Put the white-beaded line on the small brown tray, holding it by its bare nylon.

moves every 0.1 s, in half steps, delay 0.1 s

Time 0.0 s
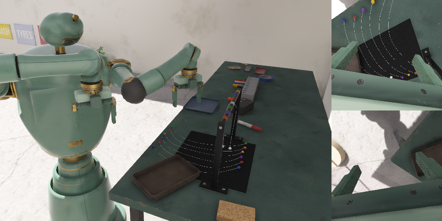C525 R443609450499600500589500545110e375554425 L525614512500600500590499545110e474582467

hold
R499494502 L499496502
R499486502e497482508 L499486502e499488504
R499474504e496466513 L499472502e495478509
R497460503498500499500e493454515 L497462503498500499500e492468512
R497452503e492448516 L497454503e491460514
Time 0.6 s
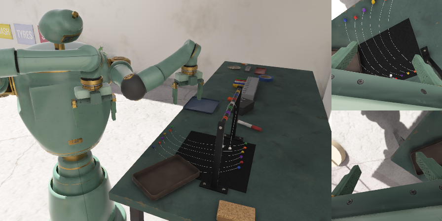C525 R442603450499600500589500545110e374547427 L525609512500600500589500545110e473577468

R499446502e493444521 L499446502e491452514
R500442500e493442521 L500442500e492448512
R498448499e494450517 L499448502e492454512
R497454501e496454513 L499454502e492458510
R499458502e496456513 L500456500e492460510
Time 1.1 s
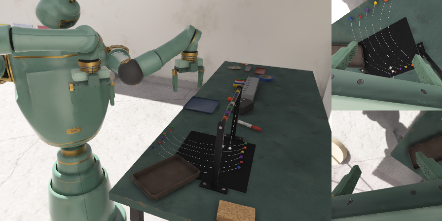C525 R442589450499600500589501545110e372533432 L525595512501600500590500545110e471565472

R500460500e496458511 L500460500e492464510
R500458500e496456511 L499458502e492462510
R500456500e497454514 L500456500e492460510
R500456500e498456512 L498456499e493460508
R500456500e496456511 L499456502e495460509
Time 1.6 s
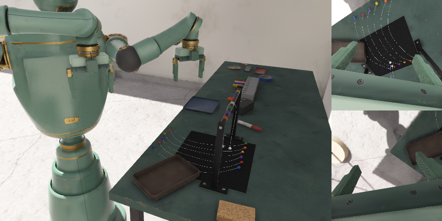C525 R442578450499600500589500545110e372521436 L525584512501600500590500545110e469554475

R500458500e496456511 L500456500e495460509
R500460500e499458510 L500458500e495462509
R500458500e499458510 L500458500e495462509
R500458500e497458508 L500460500e496462507
R497466501e498460506 L500466500e496468507
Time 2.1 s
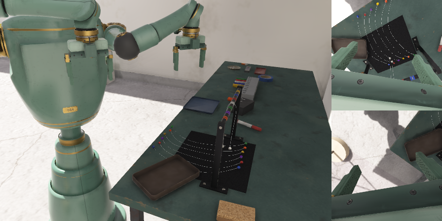C525 R443567450499600500589500545110e371509439 L525572512501600500589500545110e468543477

R498476499e499470504 L500476500e496478505
Re501484503 L500488500
L500496500502500501500
hold
hold
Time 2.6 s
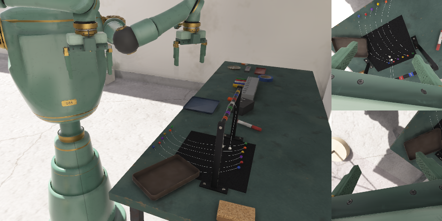C525 R443564450499600500589501545110e371505439 L525569512500600501590499545110e468541478

R499496502 L497498501
L497498501498500499497
L503504497495496496500
L510512489492492491495
L518520478488488485500
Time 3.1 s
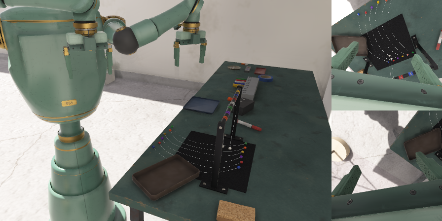C525 R443564450500600500589500545110e371505439 L526571510503600498588498547102e468543478

L522526472482484479494
L525530468478482476500
L527530469478480476495e489570507
L527530469478480478500e488570511
L527528469478482476494e487582519
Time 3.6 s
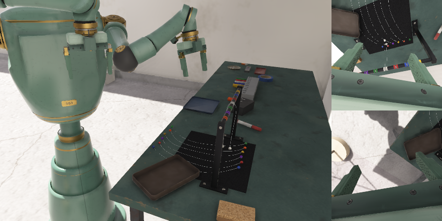C525 R443564450500600500589500545110e371505439 L533579502525595482578492562091e466561479

L527528469477482475500e486596529
L527528469477480475495e486604542
L529528470477480475500e491618565
L528528472477482475494e498628588
L527528471477482475500e494616595
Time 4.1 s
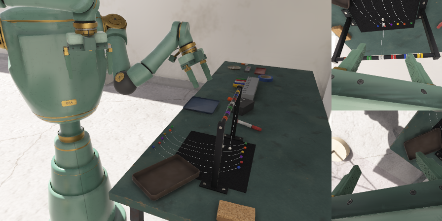C525 R443564450500600500589500545110e371505439 L540587493548582471564490576074e464590494

L525528470478482476494e475586574
L525526468477482475500e455554546
L525526468475482475495e447538533
L525524468475482473500e449536534
L527524471477482473497e455534535
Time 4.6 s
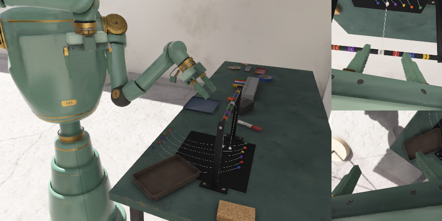C525 R442564450500600500589500545110e371505439 L547595485569564466548495588063e454605507

L523520476480484479500e465528537
L516516482483488482500e478522535
L508510488489492488500e487516525
hold
hold
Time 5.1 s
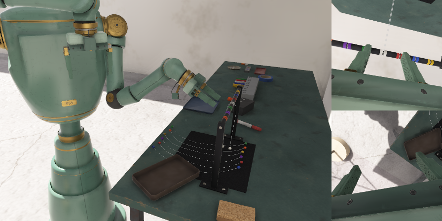C525 R443564450500600500589500545110e371505439 L551598480580550466539500592060e449610514

hold
hold
L501498503
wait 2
L504502499500500500495
L512508496500500500482
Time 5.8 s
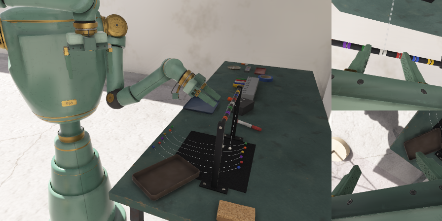C525 R443564450500600500589500545110e371505439 L551598481580550466539500592060e449610514

L525514489
L535520484500500500487
R500500500502500501500 L540522482
L537520483498500499495
L527516488
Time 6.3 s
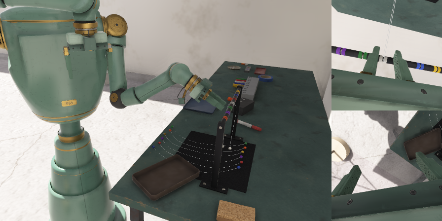C525 R443564450499600501589500545110e371505439 L559604477580550466539500592024e455609513

L517510493
hold
hold
L500498500
L500500500500500500476
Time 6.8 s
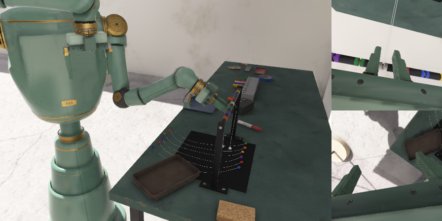C525 R443564450499600501589500545110e371505439 L562605475580550466539501592024e456608513

hold
hold
hold
hold
hold
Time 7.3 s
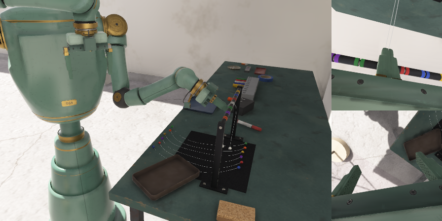C525 R443564450499600501589500545110e371505439 L562606475580550466539501592000e456608513

hold
hold
L490494505
L479486508
L473470510
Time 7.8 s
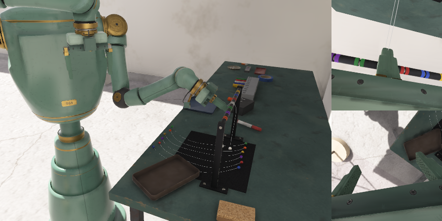C525 R443564450499600501589500545110e371505439 L561605476580550466539501592000e455609513

L476452509
L488436504503500503500e522486484
L504430499504500508500
L516430495508500515500
L521432492510500522500
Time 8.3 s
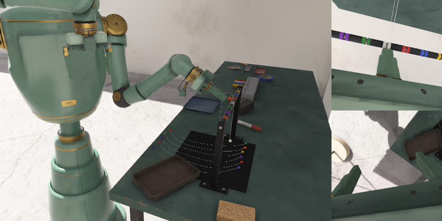C525 R443564450499600501589500545110e371505439 L558590477578553467539500592000e462603507

L524434491510500527500
L521440492510500527500
L516454495508500521500
L509468497504500514500
L504484499
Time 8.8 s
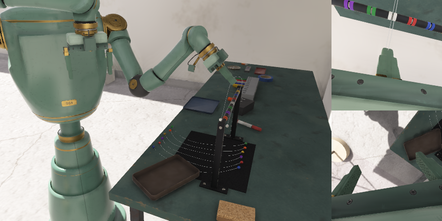C525 R443564450499600501589500545110e371505439 L564576474565571472539500592000e479587498

L500494500
hold
hold
hold
hold
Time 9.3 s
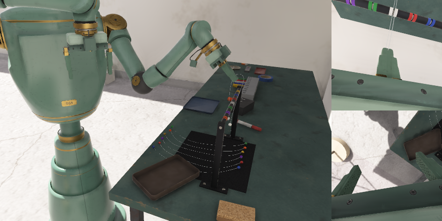C525 R443564450499600501589500545110e371505439 L564574474564572472539500592000e479586498

hold
hold
hold
hold
hold
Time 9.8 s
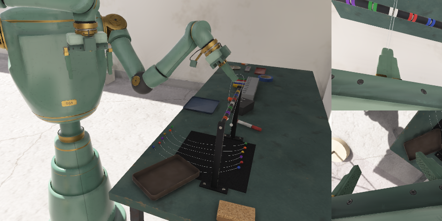C525 R443564450499600501589500545110e371505439 L564574474564572472539500592000e479586498

hold
hold
hold
hold
hold
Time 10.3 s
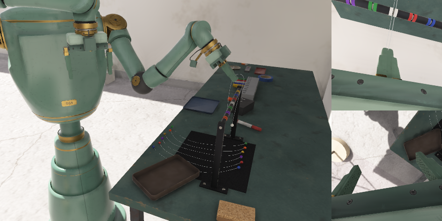C525 R443564450499600501589500545110e371505439 L564574474564572472539500592000e479586498

hold
hold
hold
hold
L499492502
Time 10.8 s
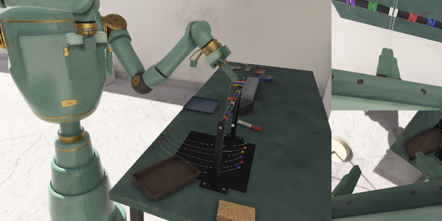C525 R443564450499600501589500545110e371505439 L564574474564572472539500592000e479586498

L499484502e510494501
L500474500
L500464500
L497450501
L496440501
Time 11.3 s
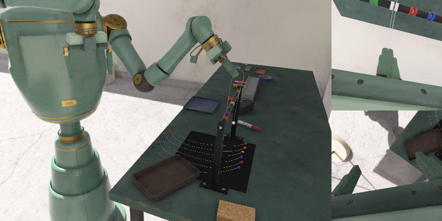C525 R443564450499600501589500545110e371505439 L564568474564572472539500592000e482581496

L492430497
L487422494502502501500
L478418491502504501500
L467418485500506500500
L458428480500506500500
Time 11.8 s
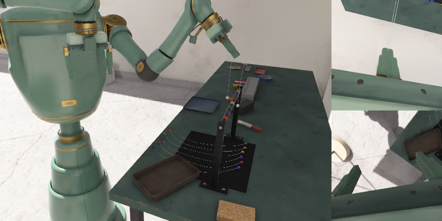C525 R443564450499600501589500545110e371505439 L561548473564572472541500591000e484566490

L451442475501508503500e466446463
L444464473503510503500e446454459
L440486472503512503500e439470463
L438512471504514506500
R499498502 L438532471506516506500
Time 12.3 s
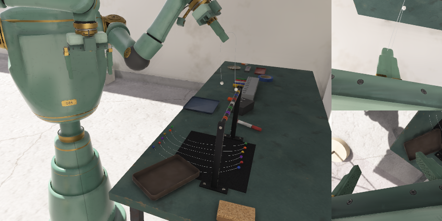C525 R442564450499600501589500545110e371505439 L546538466559573467549499587000e471556480

L442552472506518508500
L447568474508518509500e455540496
L453584478509518509500e463554504
L460596482509518511500
L467602485507518511500
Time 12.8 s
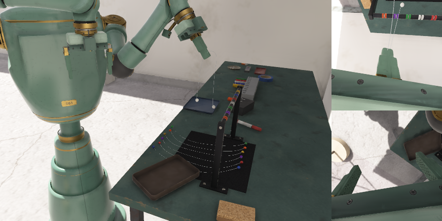C525 R443564450499600501589500545110e371505439 L532556459548580463563498578000e459568480

L472604489508518509500
L475604492508516509500
L479600493508514509500
L483590494506512508500e494560538
L487580496504512508500e501558540
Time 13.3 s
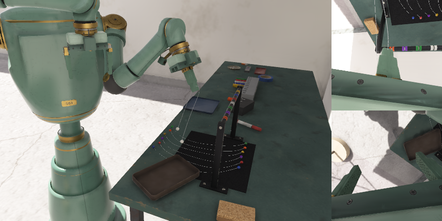C525 R443564450499600501589500545110e371505439 L525583456536586463574498567000e454586488

L492570497503510505500e509554543
L496560499503508503500e513548544
L497546501e508534534
L497534501499504502500
L499524502
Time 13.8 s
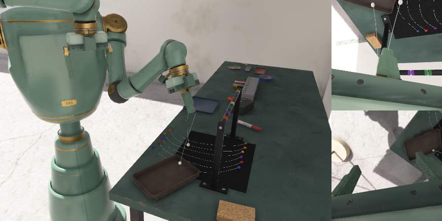C525 R443564450499600501589500545110e371505439 L524600456530588463578499562000e456597498

L500516500502502501500
hold
L500500500500500500500
L499498502
hold
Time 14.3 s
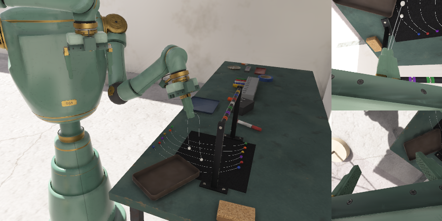C525 R443564450499600501589500545110e371505439 L524603456529588463579500561000e455597498

hold
hold
hold
hold
hold
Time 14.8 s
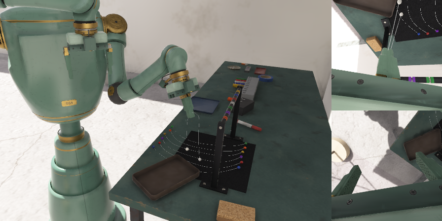C525 R443564450499600501589500545110e371505439 L524603456529588463579500561000e455598498

hold
hold
hold
hold
hold
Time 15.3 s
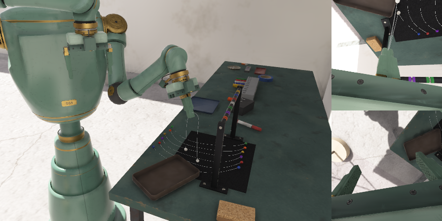C525 R443564450499600501589500545110e371505439 L524603456529588463579500561000e455597498

hold
hold
hold
hold
hold
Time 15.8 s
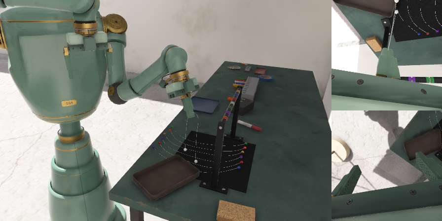C525 R443564450499600501589500545110e371505439 L524603456529588463579500561000e455597498

hold
hold
hold
hold
hold
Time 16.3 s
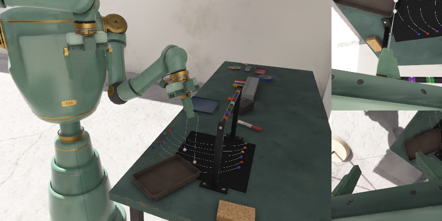C525 R443564450499600501589500545110e371505439 L524603456529588463579500561000e455597498

hold
hold
hold
hold
hold
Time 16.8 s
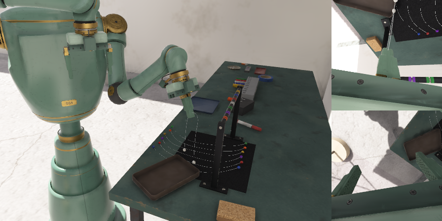C525 R443564450499600501589500545110e371505439 L524603456529588463579500561000e455597498

hold
hold
hold
hold
hold
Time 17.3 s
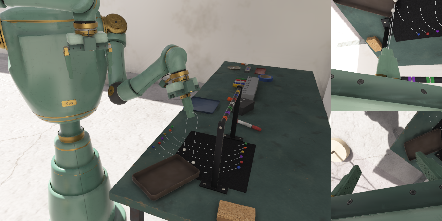C525 R443564450499600501589500545110e371505439 L524603456529588463579500561000e455597498

hold
hold
L495502496e502506507
L492506493e503510511
L488512492e499514515
L487520494e495516515
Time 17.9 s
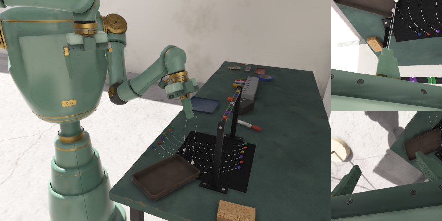C525 R443564450499600501589500545110e371505439 L522604455529588463579500561000e455599500

L493536496e494522523
L498552499e499528535
L498560499e491526533
L492562499e480520523
L473558491503500503500e481520525
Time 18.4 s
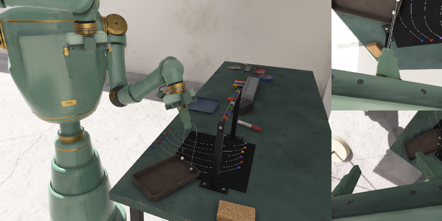C525 R443564450499600501589500545110e371505439 L521616454529589463579500561000e453605507

L455552483505500504500e489522532
L442548477506500506500e489520528
L435546474508500507500e487514521
L433546474510500508500e487510515
L436548477510500508500e481506506
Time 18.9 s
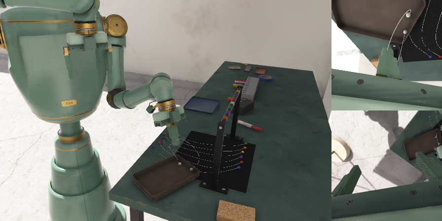C525 R443564450499600501589500545110e371505439 L507630448525592469579499561000e449610514

L440554478509500509500e489506507
L442560479509500509500e492502506
L449564481511502510500e493500502
L453564482509502509500e502500501
L464560488508500509500e502500501
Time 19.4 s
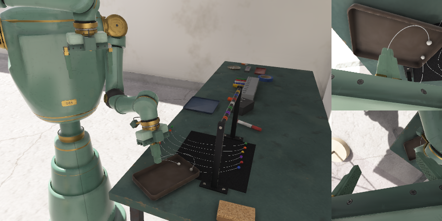C525 R443564450499600501589500545110e371505439 L492646442517596479579499561000e447610514

L475556494506500506500e494500498
L487542496e492500497
L496528499e496500501
L499512502
hold
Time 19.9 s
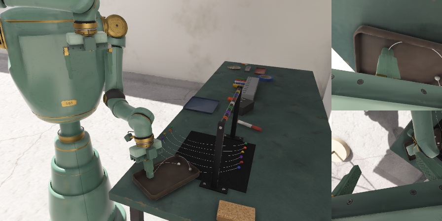C525 R443564450499600501589500545110e371505439 L487658441514598483579500561000e446610514

hold
hold
hold
hold
L500500500
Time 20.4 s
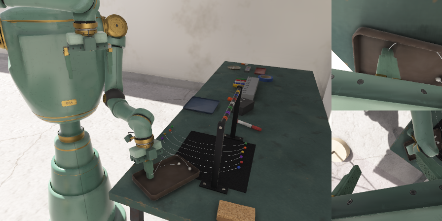C525 R443564450499600501589500545110e371505439 L487658441514598483579500561000e446610514

hold
hold
hold
hold
hold
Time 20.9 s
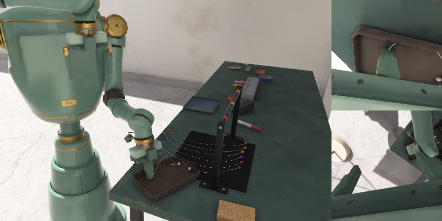C525 R443564450499600501589500545110e371505439 L487658441514598483579500561000e446610514

hold
hold
hold
hold
hold
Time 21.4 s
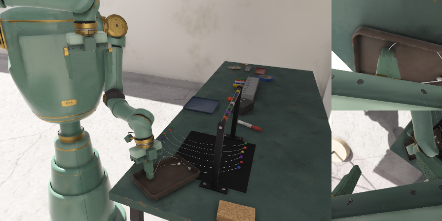C525 R443564450499600501589500545110e371505439 L487658441514598483579500561000e446610514

L500498500500500500526
hold
hold
hold
L499498502500500500524
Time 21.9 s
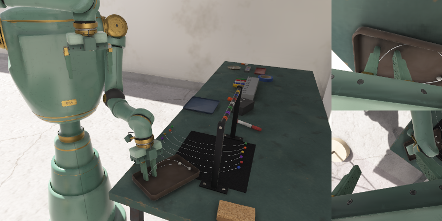C525 R443564450499600501589500545110e371505439 L487658441514598483579500561026e446610514

L499492502
L500484500
L500476500
L500470500
L500450500
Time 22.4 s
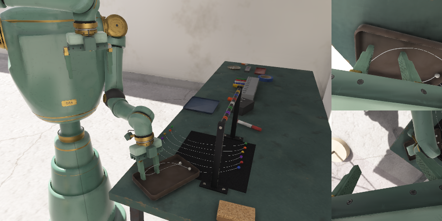C525 R443564450499600501589500545110e371505439 L487654441514597482579500561050e446610514

L500426500e519496494
L499412504e527494494
L497406508e534492492
L494410517e541494497
L491418522e549496504
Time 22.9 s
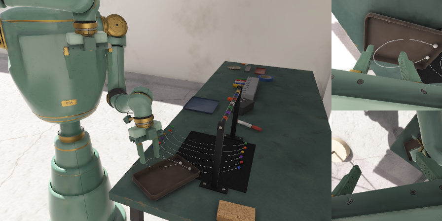C525 R443564450499600501589500545110e371505439 L487633442514597482579500561050e453609513

L491438520
L493460515
L496480507
hold
hold
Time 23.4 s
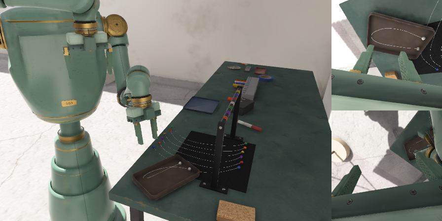C525 R443564450499600501589500545110e371505439 L485621446514597482579500561050e462608514

hold
hold
hold
hold
hold
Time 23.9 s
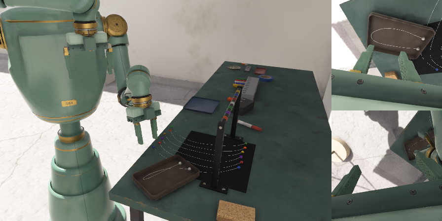C525 R443564450499600501589500545110e371505439 L485622446513597482579500561050e462608514

hold
hold
hold
hold
hold
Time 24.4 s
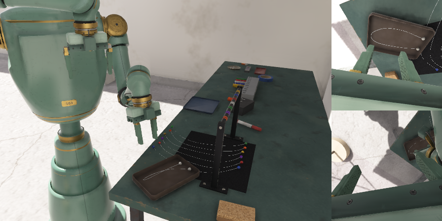C525 R443564450499600501589500545110e371505439 L485622446513597482579500561050e462608514

hold
hold
hold
hold
hold
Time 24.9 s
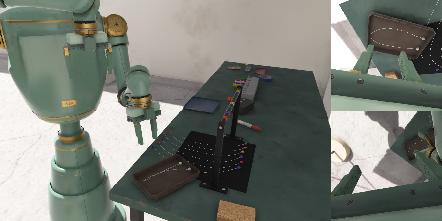C525 R443564450499600501589500545110e371505439 L485622446513597482579500561050e462608514

hold
hold
hold
hold
hold
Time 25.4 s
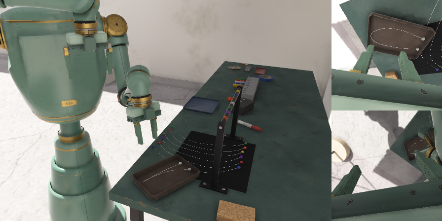C525 R443564450499600501589500545110e371505439 L485622446513597482579500561050e462608514

hold
hold
hold
hold
hold
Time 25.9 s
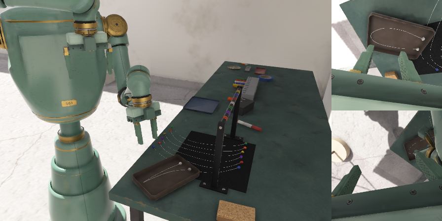C525 R443564450499600501589500545110e371505439 L485622446513597482579500561050e462608514

hold
hold
hold
hold
hold
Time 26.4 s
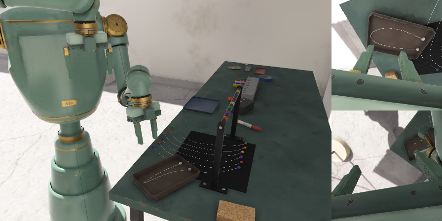C525 R443564450499600501589500545110e371505439 L485622446513597482579500561050e462608514

hold
hold
hold
hold
hold
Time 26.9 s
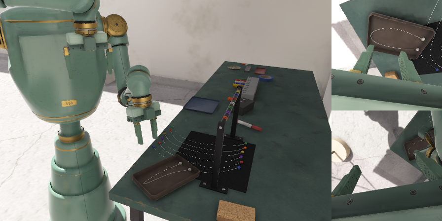C525 R443564450499600501589500545110e371505439 L485622446513597482579500561050e462608514

hold
hold
hold
hold
hold
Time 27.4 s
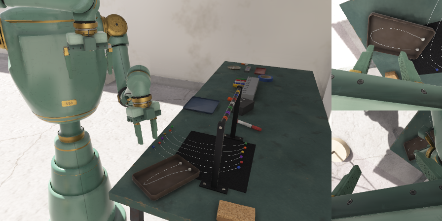C525 R443564450499600501589500545110e371505439 L485622446513597482579500561050e462608514

hold
hold
hold
hold
hold
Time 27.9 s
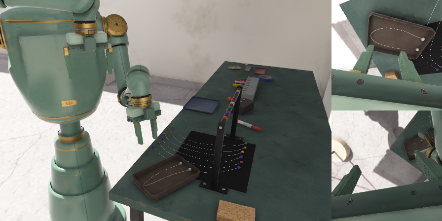C525 R443564450499600501589500545110e371505439 L485622446513597482579500561050e462608514

hold
hold
hold
hold
hold
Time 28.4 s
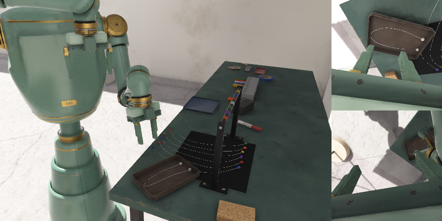C525 R443564450499600501589500545110e371505439 L485622446513597482579500561050e462608514

hold
hold
hold
hold
hold
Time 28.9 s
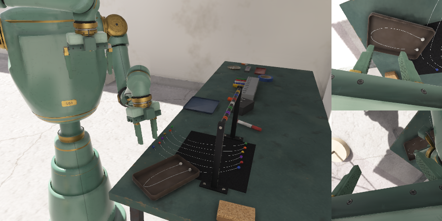C525 R443564450499600501589500545110e371505439 L485622446513597482579500561050e462608514

hold
hold
hold
hold
hold
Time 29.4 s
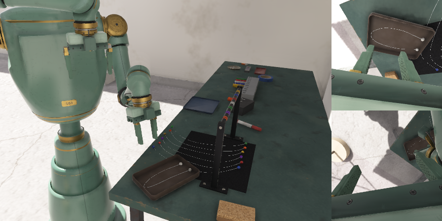C525 R443564450499600501589500545110e371505439 L485622446513597482579500561050e462608514

done
